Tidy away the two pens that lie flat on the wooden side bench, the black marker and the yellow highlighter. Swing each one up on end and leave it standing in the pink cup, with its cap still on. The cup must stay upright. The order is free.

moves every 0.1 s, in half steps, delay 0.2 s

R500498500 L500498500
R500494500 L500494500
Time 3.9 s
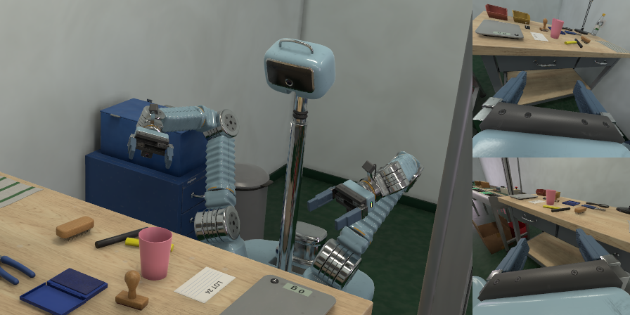C522 R454709749510512401404474487094e501722864 L566713686420525446443495582094e638722789

R500484500e500486500 L500484500e500486500
R500468500e500470500 L500468498e500468500
R500452500e500454500 L500452498e500454500
R500442500e502448498 L500442500e498448498
R500440498e501446496 L500440500e498448498
R500446498e500450498 L500446500e498450500
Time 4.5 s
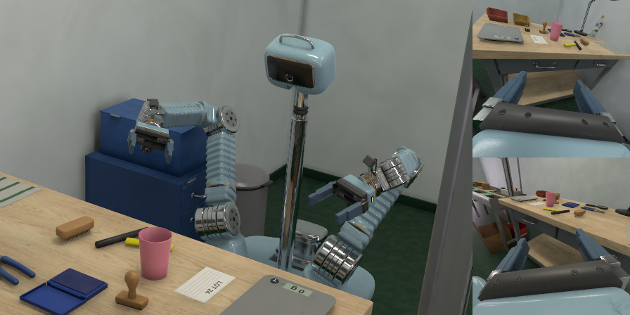C522 R454704750510512401404474487094e501718863 L566708686420525446443495582094e638717789

R500446498e500452500 L500448500e500450500
R500448500e500452500 L500448500e500452500
R502450500e500454500 L502450500e500454500
R502454500e500456502 L500454500e500454500
R500454500e500454502 L500454500e502454500
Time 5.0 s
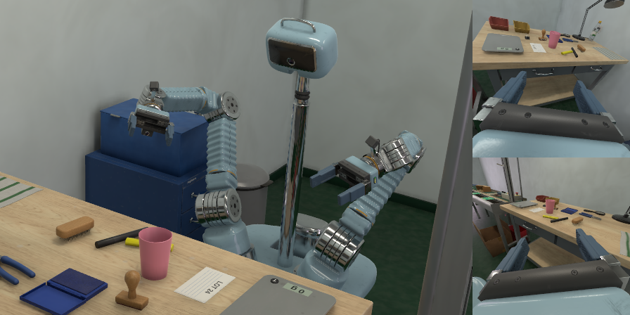C522 R454691749510512401404474487094e501706863 L566695686420525446443495582094e638705789

R500450500e500452500 L500450500e500452500
R500450500e500452500 L502450500e500452500
R500456500e498454502 L502458498e502454502
R500472500e499464504 L500472498e504464501
hold
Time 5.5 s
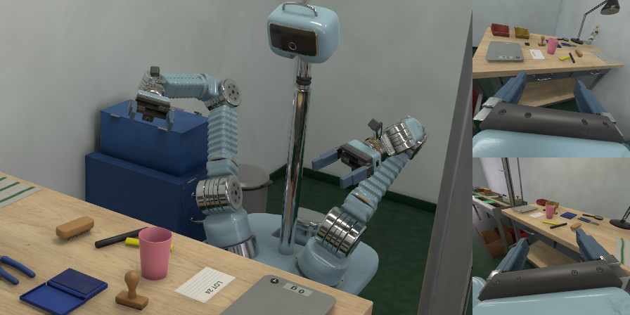C522 R454680749510512401404474487094e501695863 L566684686420525446443495582094e638694789

hold
hold
hold
R500496498
L498498498500500500460
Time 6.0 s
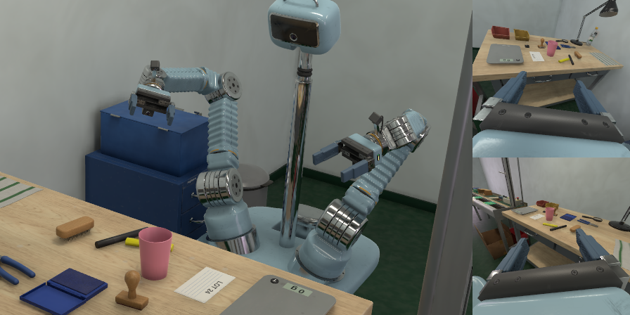C522 R454677750510512401404474487094e501690864 L566681686420525446443495582094e638690789

L468504486503508495460
L430514470506518489460
L400522456508524482473
L391526452510526479500
L392524454508526480500
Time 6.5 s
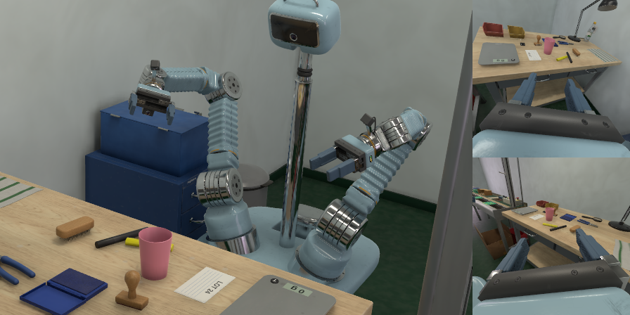C522 R454677749510512401404474487094e501690864 L558683682417530452449496586050e638686784

L394524453506528482500
L392524454506528482500
L394524453506528480500
L394522453504528479500
L396522453504526481500
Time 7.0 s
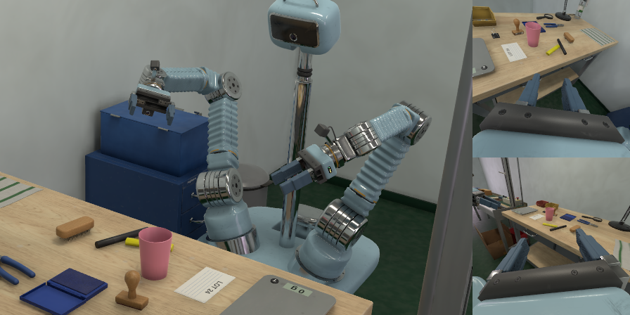C522 R454677749510512401404474487094e501690864 L533689672415546473468497595044e628672757

L396524453502526481500
L396524455502526481500
L398522453500528480500
L398520455500528480500
L400522452498526480500
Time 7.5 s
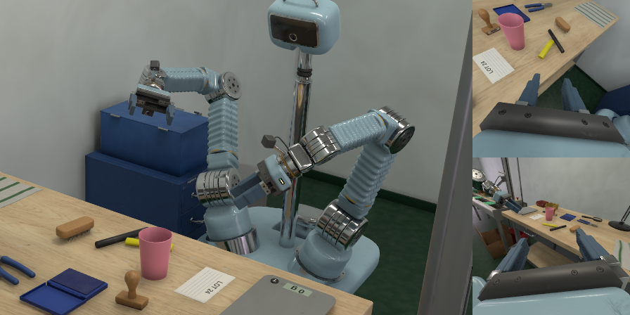C522 R454677749510512401404474487094e501690864 L508695661421560492489498599044e610668728

L398522455498526480500
L404520455498526482500
L409518456497524484500
L429514464497518488500
L459506480496510493500
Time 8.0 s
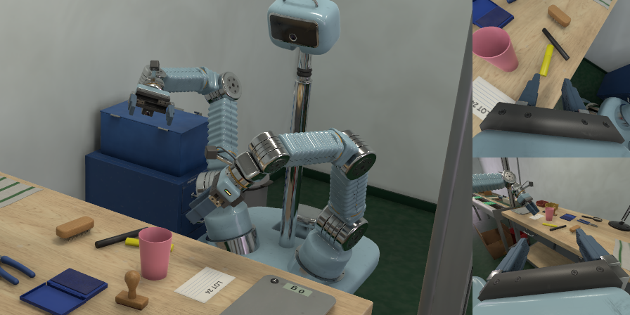C522 R454677749510512401404474487094e501690864 L485701651432573508511499599044e582677703

hold
hold
hold
hold
hold
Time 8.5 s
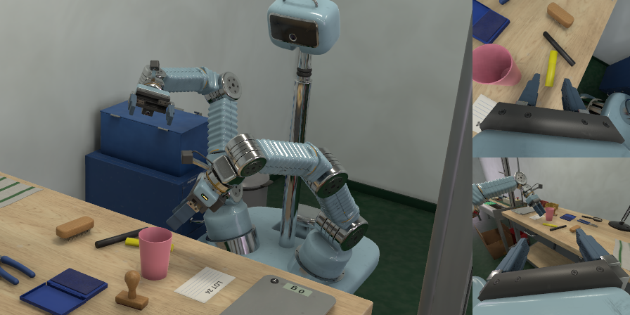C522 R454677749510512401404474487094e501690864 L477703647436576511517500598044e565687695

hold
L504492501
hold
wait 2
L495532503
L487562505
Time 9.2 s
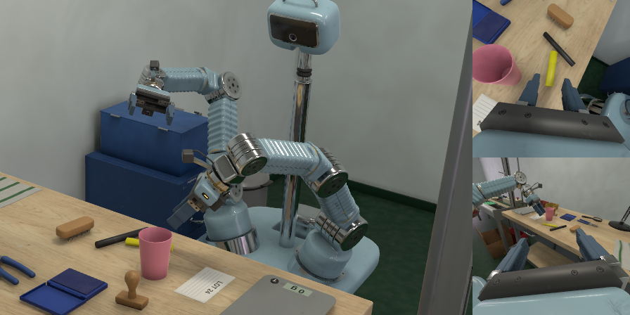C522 R454677749510512401404474487094e501690864 L478702647436576511517500598044e565687695

L485576507
L487562505500500502494
L491546504
L495534503
L498518502
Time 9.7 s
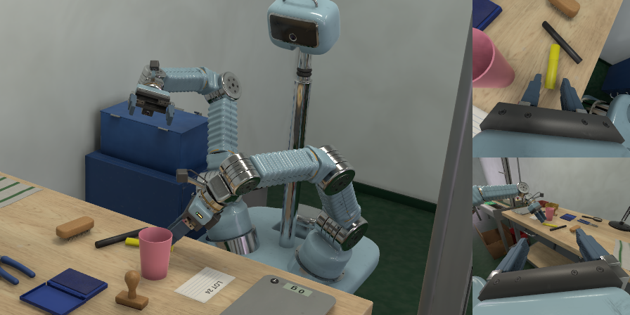C522 R454677749510512401404474487094e501690864 L474715648436576511517500598038e569685695

hold
hold
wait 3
L502496502500500500497
hold
L500496500500500500496
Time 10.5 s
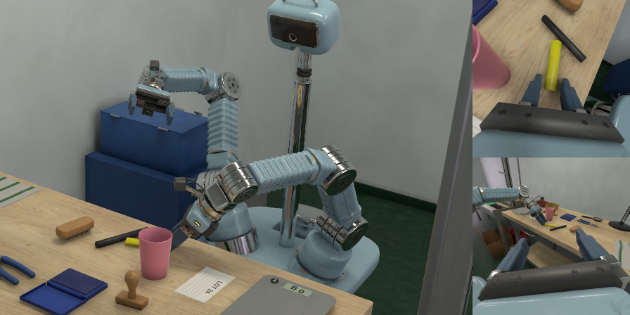C522 R454677749510512401404474487094e501690864 L474719648436576511517500598038e570685695

hold
L502498500500500500497
L502498502
L502496502500500500497
hold
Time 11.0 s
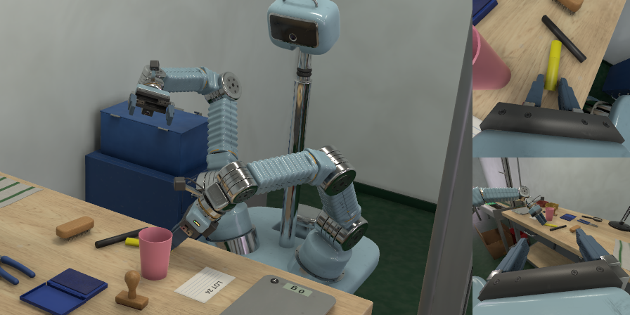C522 R454677749510512401404474487094e501690864 L474719648436576511517500598031e570686695

L502496502500500500497
hold
L502498500500500500497
hold
hold
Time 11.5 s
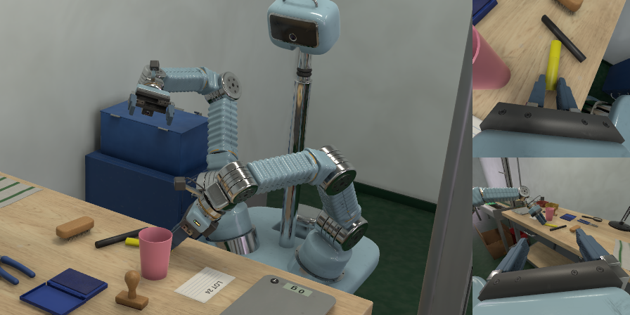C522 R454677749510512401404474487094e501690864 L474719648436576511517500598023e570685695

hold
L503476497498502502500
L509436492493504504500
L512408487485510505500
L509408486475516507500
L503426487467522509500
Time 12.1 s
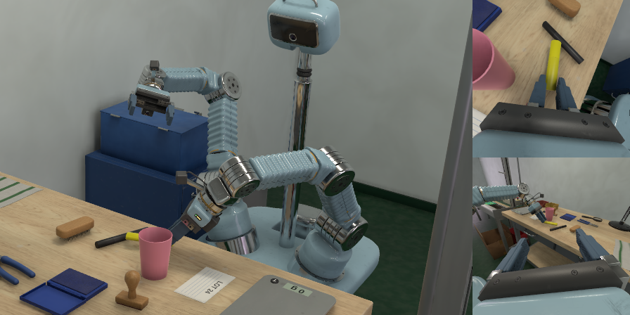C522 R454677749510512401404474487094e501690864 L474712647435575511519503598023e569686695

L499438488463524510500
L500444490461524508500
L500448490463522508500
L500450492462522506500
L501452494462522506500
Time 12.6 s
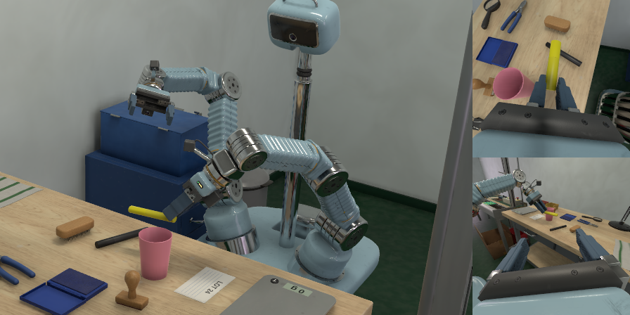C522 R454677749510512401404474487094e501690864 L475697644431573502535530589023e565687696

L503454495460522505500
L505456495460520505500
L505458493460520503500
L502462491459520501500
L500464492459520501500
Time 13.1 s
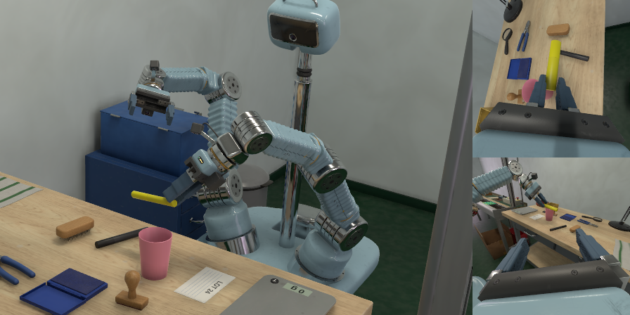C522 R454677749510512401404474487094e501690864 L475687642428569492547556568023e565685697

L500466492459518499500
L502468489461518498500
L502468489460516496500
L501472487460518494500
L501472487458516493500
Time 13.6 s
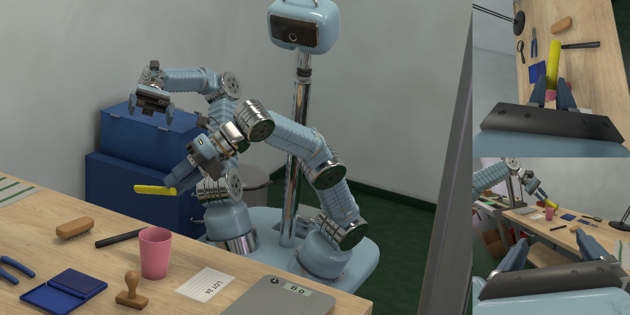C522 R454677749510512401404474487094e501690864 L475679640426565482556574539023e564684699

L501476485459516492500
L501478487459516492500
L499480486459516490500
L499480488459516488500
L499482486459514488500
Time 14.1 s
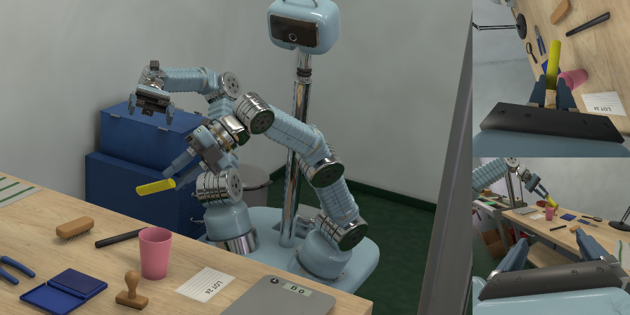C522 R454677749510512401404474487094e501690864 L474674637427561471563578506023e563683701

L501484485461514488500
L501486484460514486500
L499488484462514484500
L499492484462512484500
L499492484462512484500
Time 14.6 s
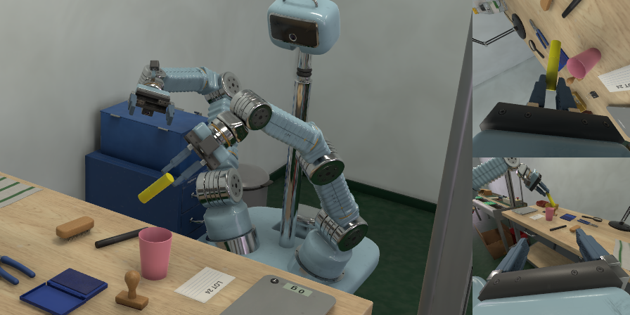C522 R454677749510512401404474487094e501690864 L474671633429557460569567473023e564682702

L498492480461512482500
L497494478461510480500
L495498478462510477500
L496498480462510477500
L496500482462510477500
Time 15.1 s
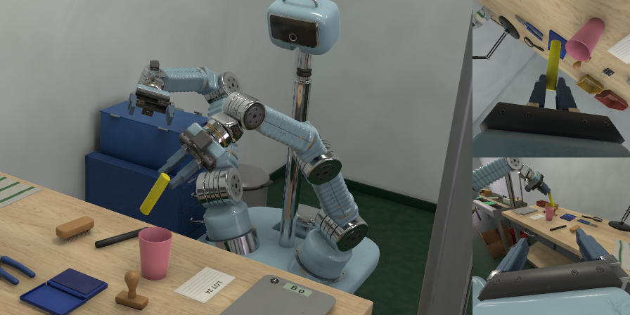C522 R454677749510512401404474487094e501690864 L473670628433554449574544449023e562682703

L501502484464510477500
L503504485464510475500
L503506485466508475500
L502504489473506479500
L503500495485504487500
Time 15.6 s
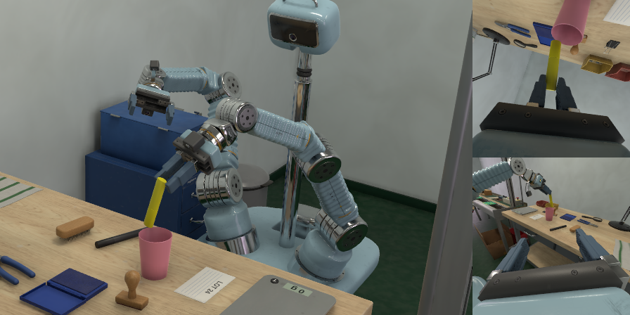C522 R454677749510512401404474487094e501690864 L472671624438550439574512434023e562682704

hold
L502496502498500500500
hold
hold
hold
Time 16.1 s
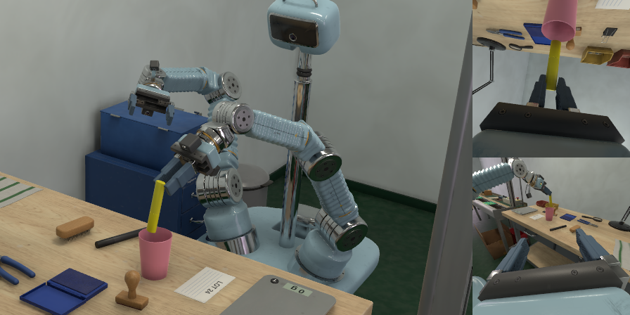C522 R454677749510512401404474487094e501690864 L472672623440548436573500432023e562681705

L497538495509500492500
L493580487515500486500
L488608484520500481500
L489598486519500484500
L492578490515500486500
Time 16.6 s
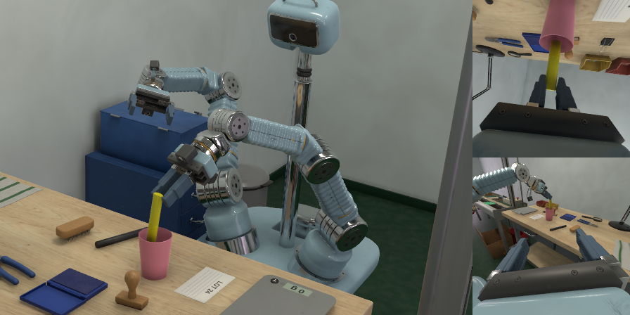C522 R454677749510512401404474487094e501690864 L470682622443555439573500432023e561682704

L494558491510500492500
L499532496505500495500
hold
hold
hold
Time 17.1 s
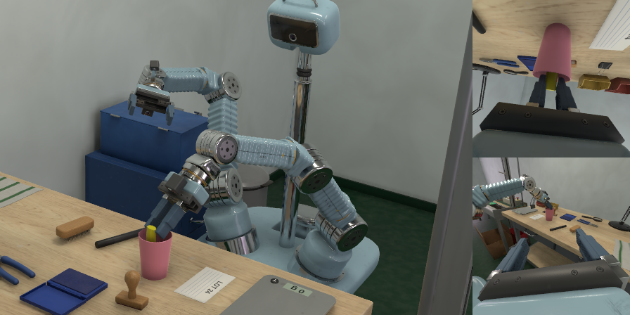C522 R454677749510512401404474487094e501690864 L469697619448565444573500432023e557687700

L502496502500500500508
hold
hold
hold
L505492503
L516466515
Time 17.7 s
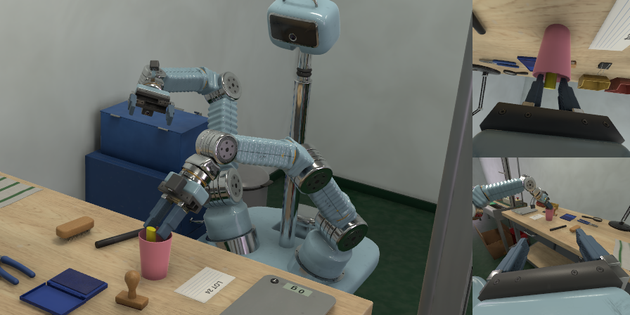C522 R454677749510512401404474487094e501690864 L469697620448565444573500432031e556687700

L530436532500500500512
L548418553
L559424563
L547450547
L526476525
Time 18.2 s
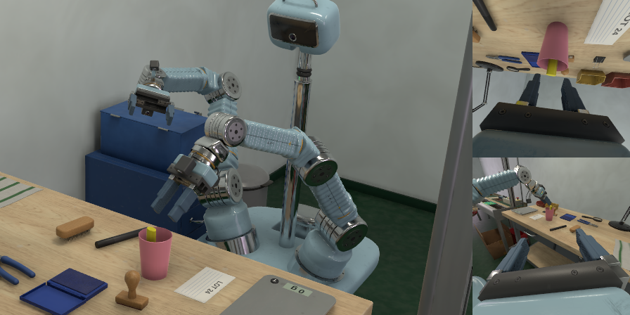C522 R454677749510512401404474487094e501690864 L474686626448565444573500432043e559683703

hold
L502498500
hold
L502496502489516488500
L502496500465546463500
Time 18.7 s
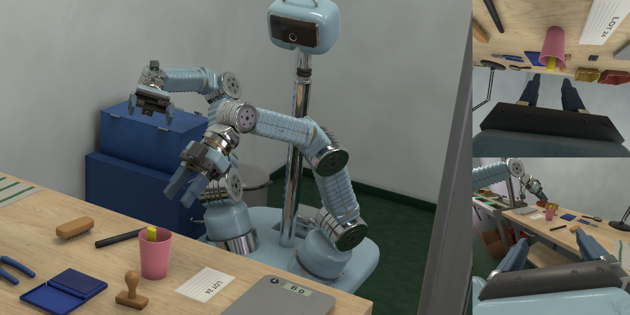C522 R454677749510512401404474487094e501690863 L479682630449565444573500432043e566678707

L502496500446570440500
L502496500436582430500
L502498502435582428500
L502498502436582430500
L500498502435584428500
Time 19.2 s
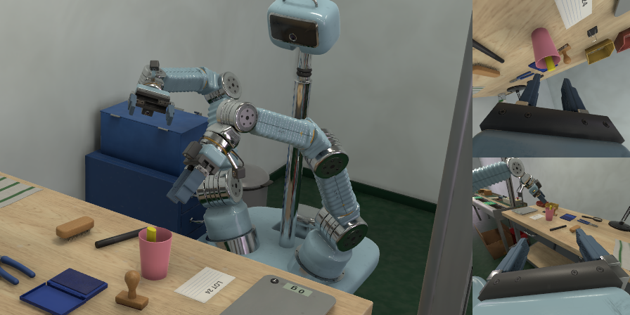C522 R454677749510512401404474487094e501690864 L479682630448565445530454417043e566679706

L502498500435582428500
L502498500433584428500
L502496502433584428500
L504496501436584430500
L502496502435582428500
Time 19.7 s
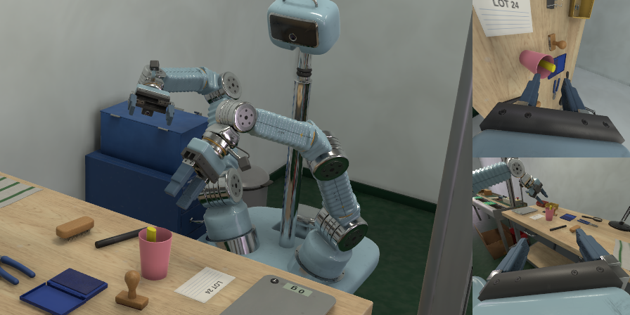C522 R454677749510512401404474487094e501690864 L479682630449566445447425461043e567680704

L502496500435582428500
L502496500433582428500
L492506520446572440497
L477524554468554458496
L461540584488534474500
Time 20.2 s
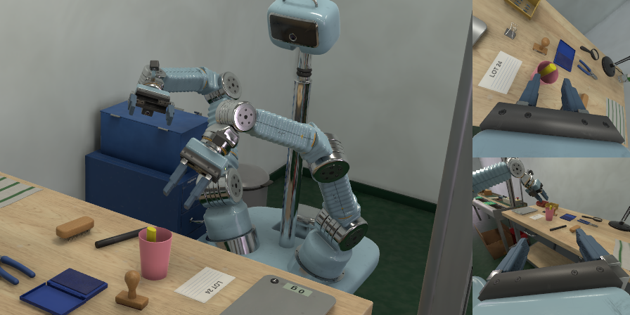C522 R454677749510512401404474487094e501690864 L479682630449565444415469542043e567681703

L454550598496526480497e509488514
L454550598496524482500
L456550598498524482500
L454550598499524484500
L454550600499526484500
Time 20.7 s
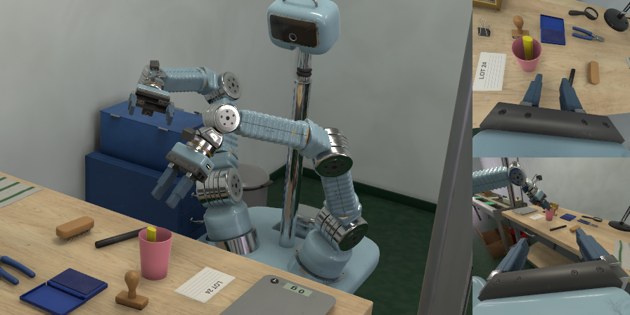C522 R454677749510512401404474487094e501690864 L469692650449570451426492566036e570678705

L462540582499522486500
L481520545
hold
L504496501500500500500
L504496499
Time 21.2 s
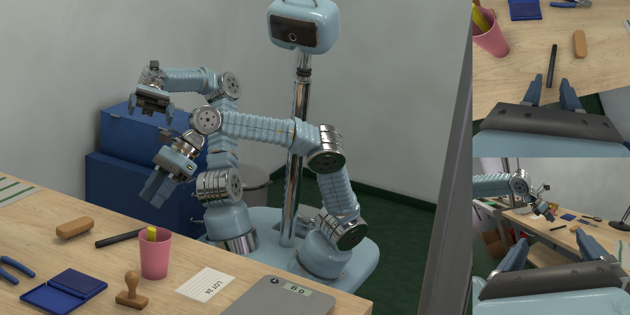C522 R454677749510512401404474487094e501690863 L461702667449575458436500577036e567677708

L502502500
L492532493
L486564491
L483578487
L488570490500502502497
L490550494500502502496
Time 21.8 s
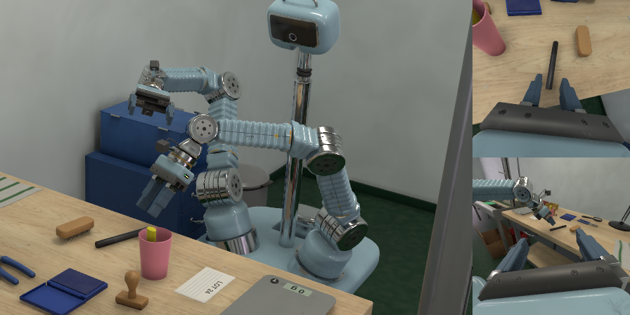C522 R454677749510512401404474487094e501690864 L459709666450575457436500577036e566678707

L495536495
L498518498500500500500
hold
hold
hold
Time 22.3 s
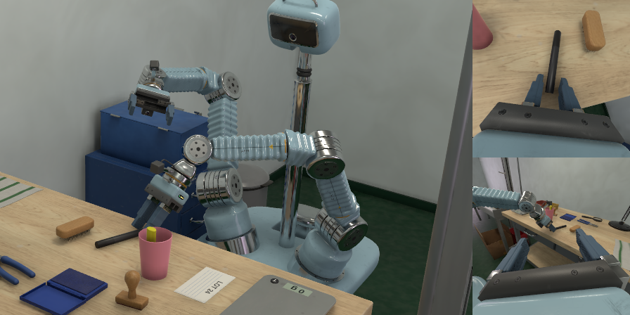C522 R454677749510512401404474487094e501690864 L457720664449575458437500577032e566679705

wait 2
L502496500500500500497
L502496500500500500496
hold
L502496502500500500497
hold
L502496502500500500497
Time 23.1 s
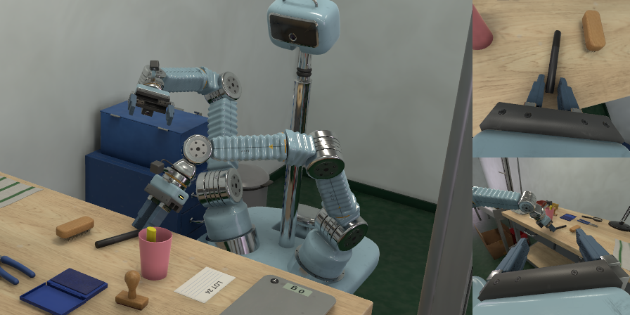C522 R454677749510512401404474487094e501690864 L457720664449575458437500577028e565680705

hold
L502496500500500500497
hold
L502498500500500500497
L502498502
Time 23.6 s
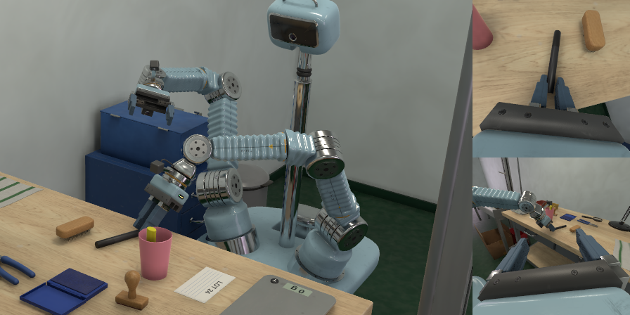C522 R454677749510512401404474487094e501690864 L457720664449575458437500577019e565680705

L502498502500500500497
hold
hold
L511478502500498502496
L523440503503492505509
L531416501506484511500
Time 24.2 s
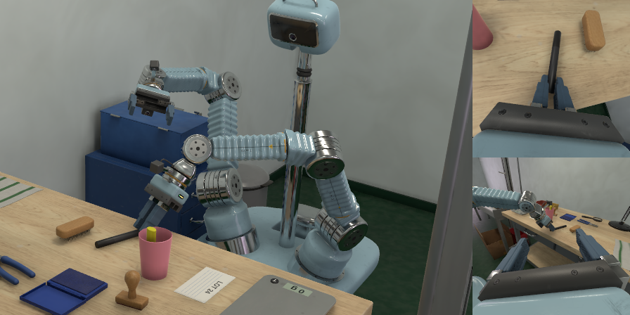C522 R454677749510512401404474487094e501690864 L457719664449575458437500577016e565680705

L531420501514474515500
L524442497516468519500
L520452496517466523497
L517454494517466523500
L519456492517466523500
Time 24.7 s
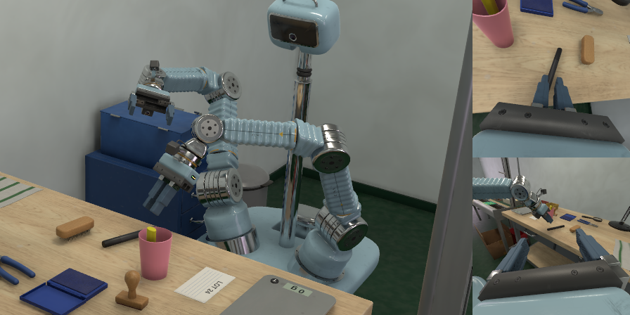C522 R454677749510512401404474487094e501690864 L463705664449574456425487565015e569676708

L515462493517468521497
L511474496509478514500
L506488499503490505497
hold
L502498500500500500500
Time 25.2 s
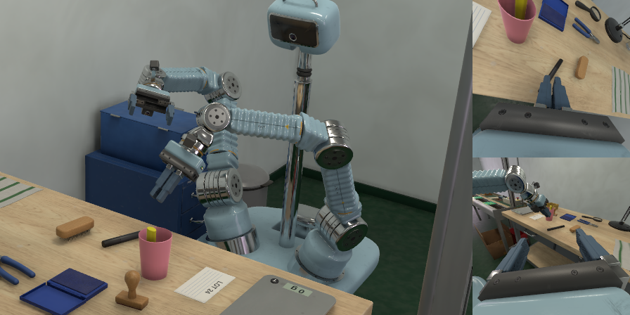C522 R454677749510512401404474487094e501690864 L466697663448571452416468544001e571675711

L503498503497506497537
L502502508492516491500
L503508512488528484500
L501510512486532481500
L501510514485534479500
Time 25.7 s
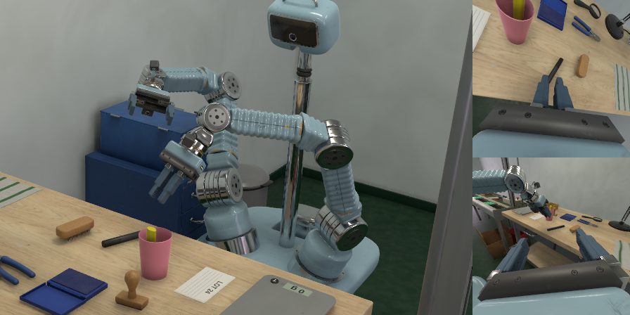C522 R454677749510512401404474487094e501690864 L466698663448572453417473549022e571675711

L499512513483534479500
L501512512484534481500
L501512512484536481500
L503508512488530484500
L502504508
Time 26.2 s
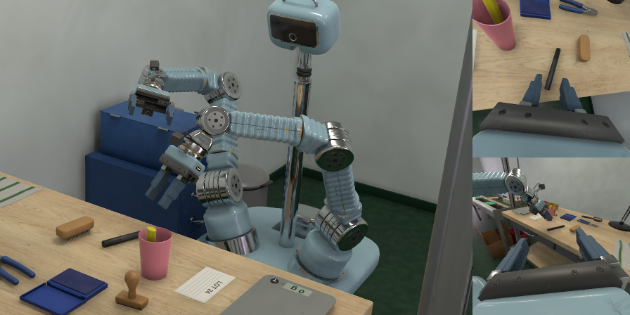C522 R454677749510512401404474487094e501690864 L465701666448574458431493572037e571675709

hold
L502498502500500500500
hold
L502500500
L495526497
L488560490
L485576489
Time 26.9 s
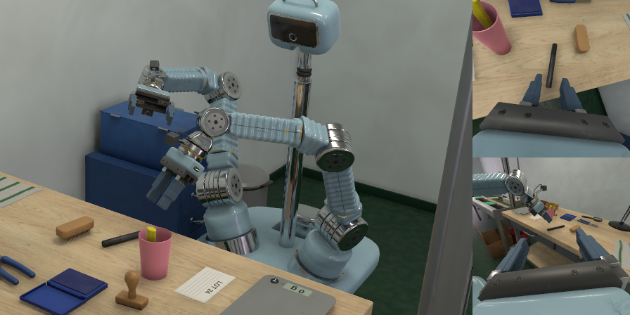C522 R454677749510512401404474487094e501690864 L465703667448576460439500579037e572676708

L488566490498500500497
L492546493
L495532495
L499520496500500500497
hold
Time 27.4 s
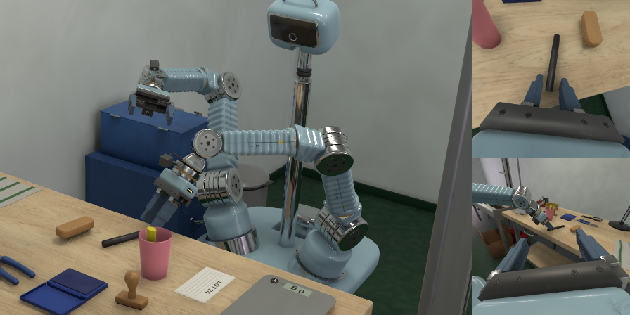C522 R454677749510512401404474487094e501690864 L462717665448575459439500579034e571677706

hold
hold
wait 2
L502496500500500500497
hold
L502496502500500502497
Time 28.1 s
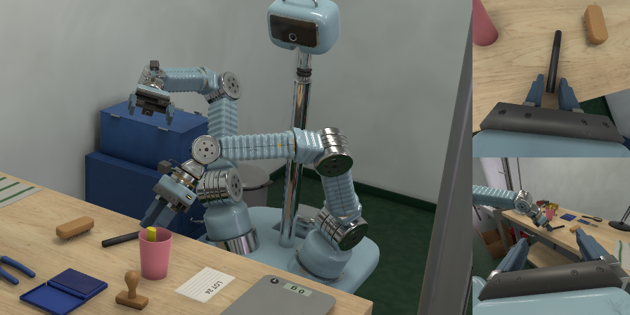C522 R454677749510512401404474487094e501690864 L462719665448575460439501579031e570678706

hold
L502496502500500500497
hold
L500498500500500500497
hold
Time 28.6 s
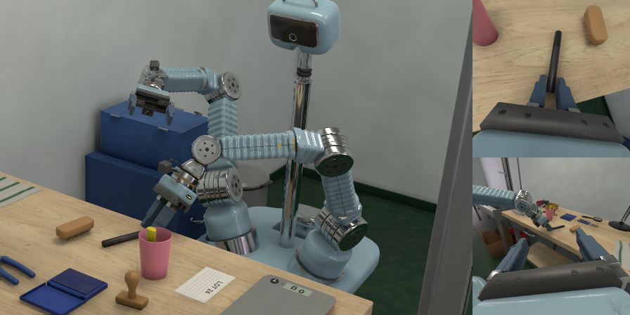C522 R454677749510512401404474487094e501690864 L462719665448575460439500579023e570678706

L502498500500500500497
hold
L502496502500500500497
hold
hold
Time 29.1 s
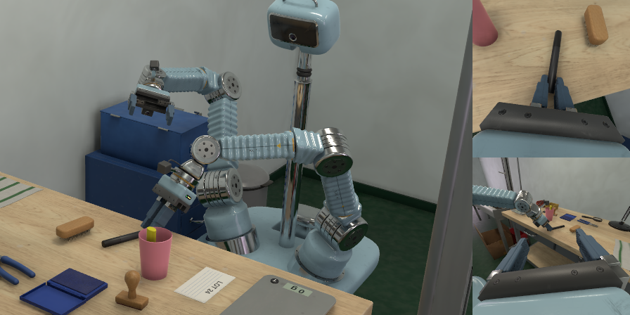C522 R454677749510512401404474487094e501690864 L461720665448575460439500579016e570678706

hold
L508480500500498502500
L521444502503494505500
L531420501506486509500
L531422500511476514500
L522440497516468517500
L517452494517464521500
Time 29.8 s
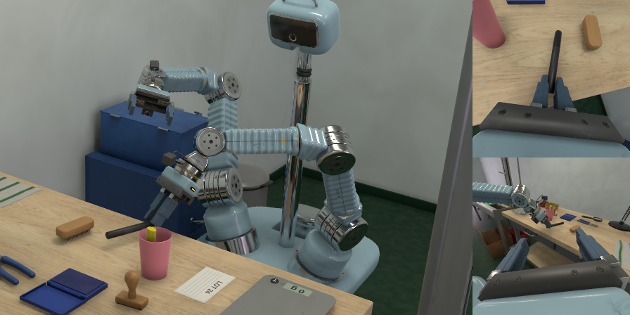C522 R454677749510512401404474487094e501690864 L464712665448575459436497577016e573676707

L515456495517464521500
L515458495517466521500
L515460493517466523500
L515462493515466523500
L515462493515466523500
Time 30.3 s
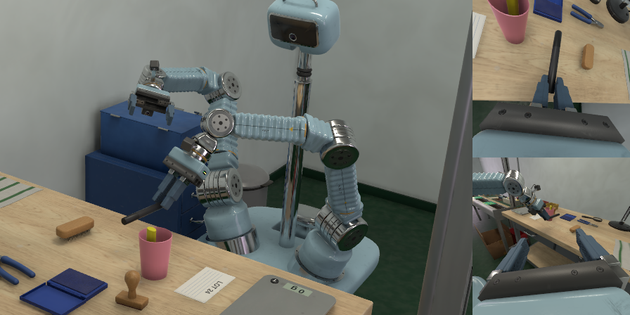C522 R454677749510512401404474487094e501690864 L468701664448573455420477555016e574674711

L512464491517466523500
L512464491517466523500
L512466491517466523500
L512464489515466523500
L512466489516466525500
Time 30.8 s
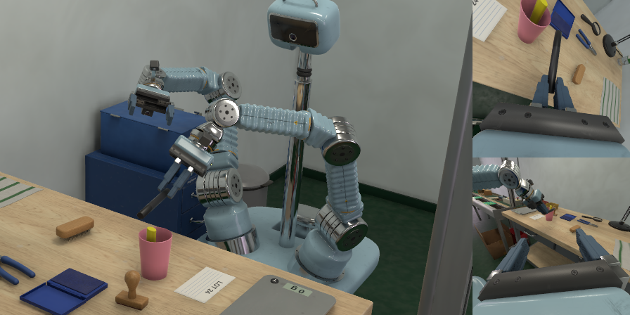C522 R454677749510512401404474487094e501690863 L471693662448570451415456527016e575673713

L512468489516466525500
L512468489516466525500
L510468490516468525500
L510470490516468525500
L510472488516468525500
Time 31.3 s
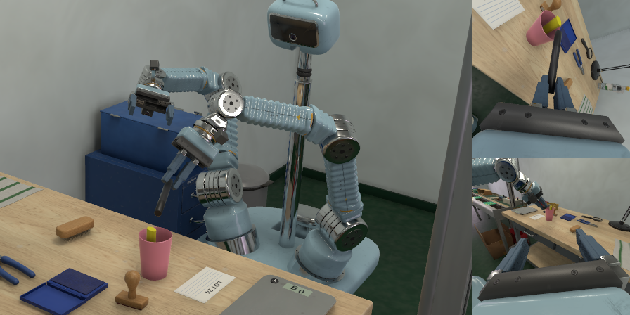C522 R454677749510512401404474487094e501690863 L473686659449567446422438497016e575672715

L510472488516468525500
L510472488514468528500
L510472488514468528500
L508476490511474524500
hold
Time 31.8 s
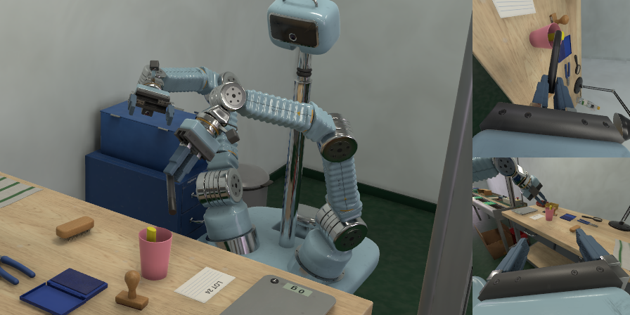C522 R454677749510512401404474487094e501690863 L475680656451564441440426470016e574672716

L503492497503494505500
hold
hold
L505490497504490509500
L506482490511478520500
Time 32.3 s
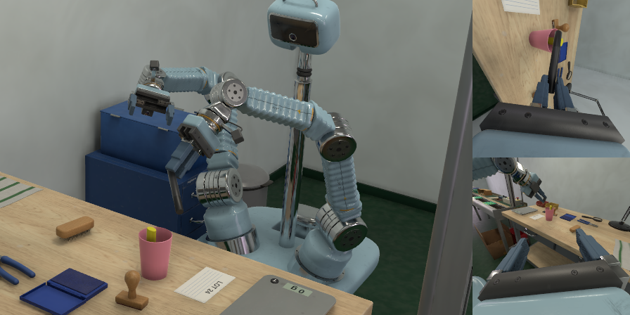C522 R454677749510512401404474487094e501690863 L475677654451562439452422459016e573672716

L507476486514470528500
L507476486515470530500
L507478486515470530500
L507478484515470530500
L505480485515470530500
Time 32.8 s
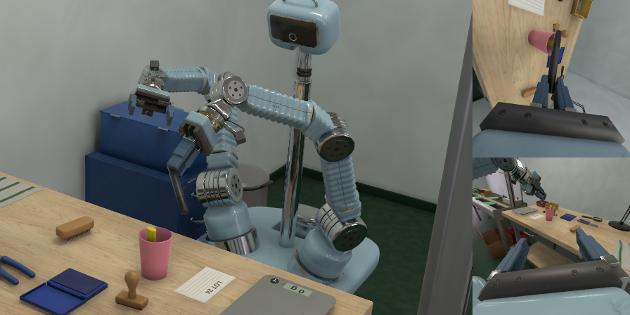C522 R454677749510512401404474487094e501690863 L476674652452560436471421447016e572672717

L505480485515470530500
L507478484513470530500
L507480484513470530500
L505482485513470532500
L502484483513472532500
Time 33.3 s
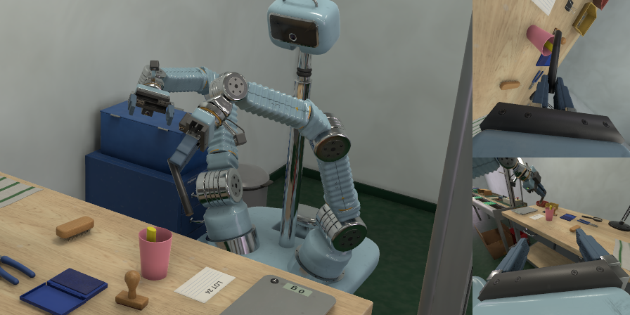C522 R454677749510512401404474487094e501690863 L477670648454557432504425434016e569672717

L502484483513472532500
L504484483513472532500
L504484483513472532500
L502486481511472532500
L502488479511472532500
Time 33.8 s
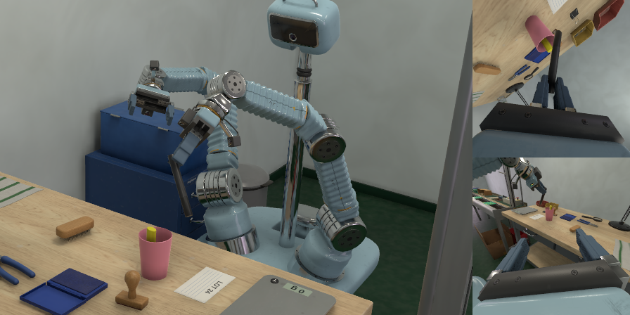C522 R454677749510512401404474487094e501690863 L477667644457554428538438431016e566673717

L502486481512472534500
L502488481512474534500
L502488481512474534500
L502490479512474534500
L499492478510474535500
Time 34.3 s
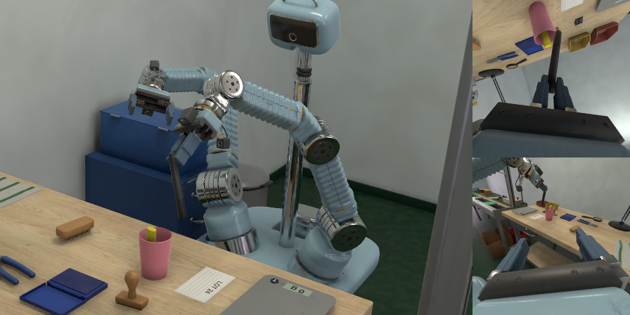C522 R454677749510512401404474487094e501690864 L477664640460550424566459438016e562675717

L499494478510474535500
L499492478510474535500
L499492478510474535500
L498494480509476533500
L501496487505484522500
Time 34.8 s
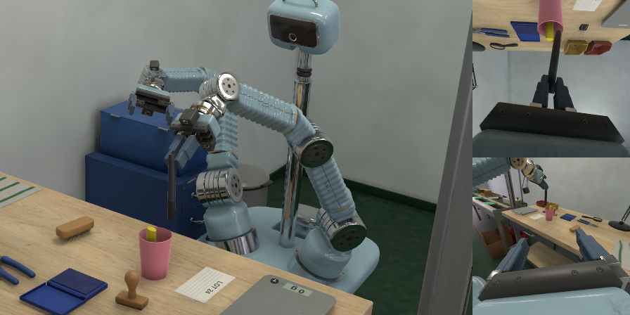C522 R454677749510512401404474487094e501690864 L476663635463547420586485451016e557677716

hold
L504496499
hold
hold
L498542492508500498500
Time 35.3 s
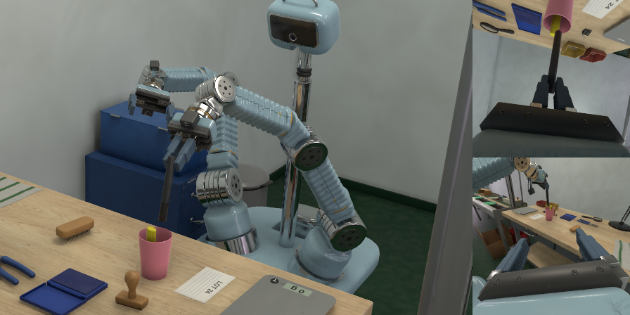C522 R454677749510512401404474487094e501690864 L476663632465545418592501461016e554679715

L497588484515500495500
L495620478519500494500
L496614480517500494500
L497594484515500495500
L499570488511500496500
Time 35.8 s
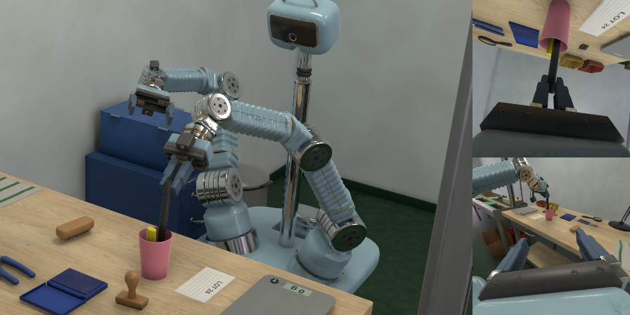C522 R454677749510512401404474487094e501690864 L474679629466553422592501461016e557678714

L501536494
L502514500
hold
hold
hold
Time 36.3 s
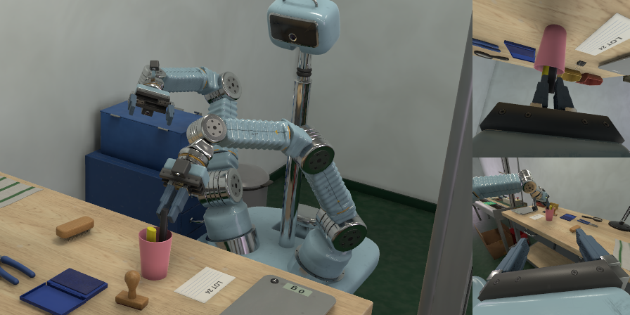C522 R454677749510512401404474487094e501690864 L474691627468558425592501461016e558679711

L502496500500500500508
hold
hold
hold
L506484511
L514462528
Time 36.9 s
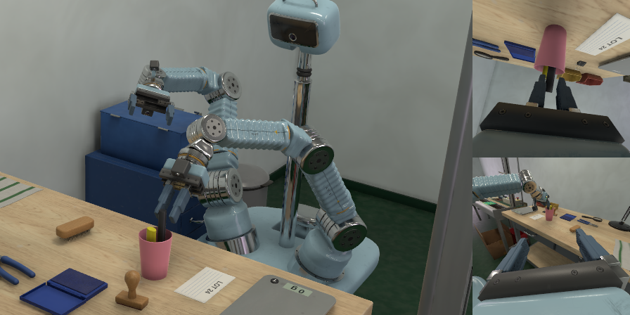C522 R454677749510512401404474487094e501690864 L474691627468558425592501461024e558679711

L524444552500500500540
L532440573500500500540
L539450586500500500540e557462537
L543460593500500500540
L544470597500500500534
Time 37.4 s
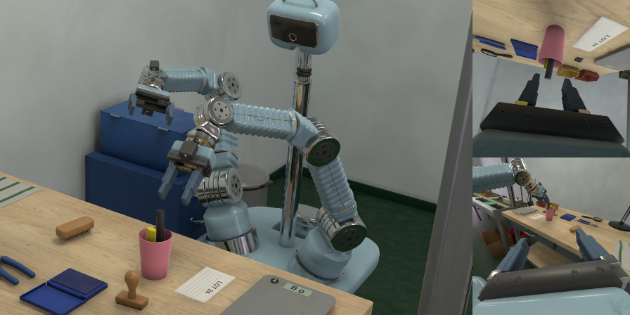C522 R454677749510512401404474487094e501690864 L478682637468558425592501461052e562675716

L542478601
L536486582
L523492548
L510496516502500500500
hold
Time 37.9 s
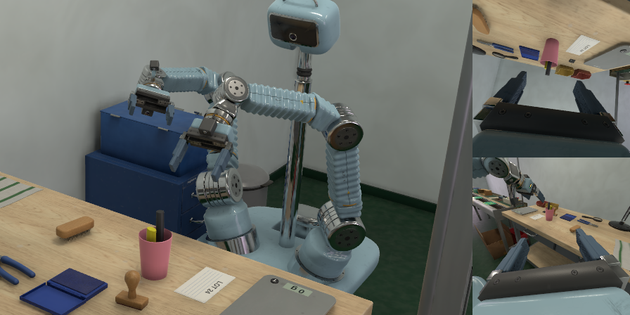C522 R454677749510512401404474487094e501690863 L487677657468558425592501461093e577668725

L502498500
hold
hold
hold
hold
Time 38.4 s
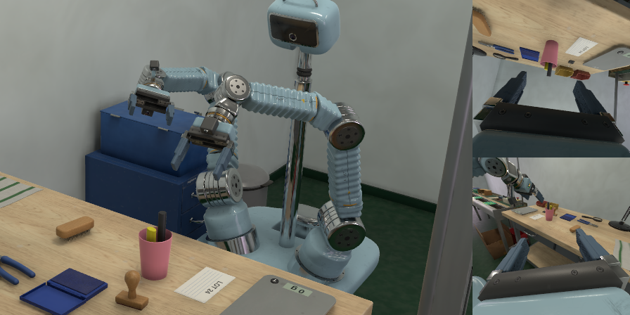C522 R454677749510512401404474487094e501690863 L487677658468558425592501461093e579667725

hold
hold
hold
hold
hold
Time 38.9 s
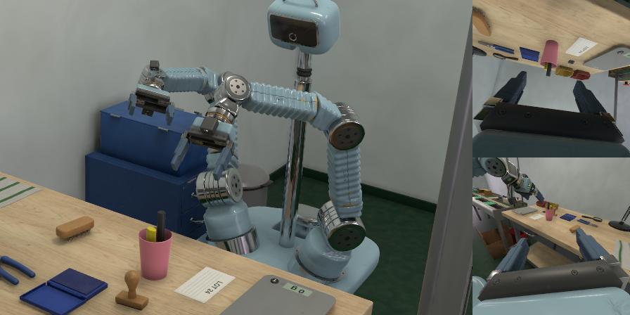C522 R454677749510512401404474487094e501690864 L487677658468558426592501461093e579667725

hold
hold
hold
hold
hold
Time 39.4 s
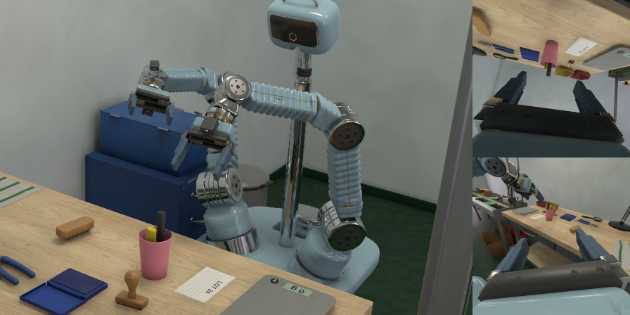C522 R454677749510512401404474487094e501690864 L487677658468558425592501461093e579667725

hold
hold
hold
hold
hold
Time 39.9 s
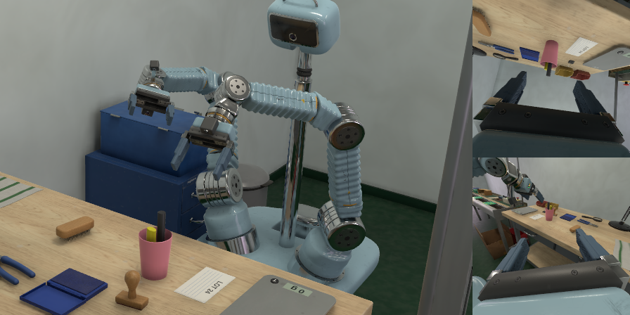C522 R454677749510512401404474487094e501690864 L487677658468558425592501461093e579667725

done
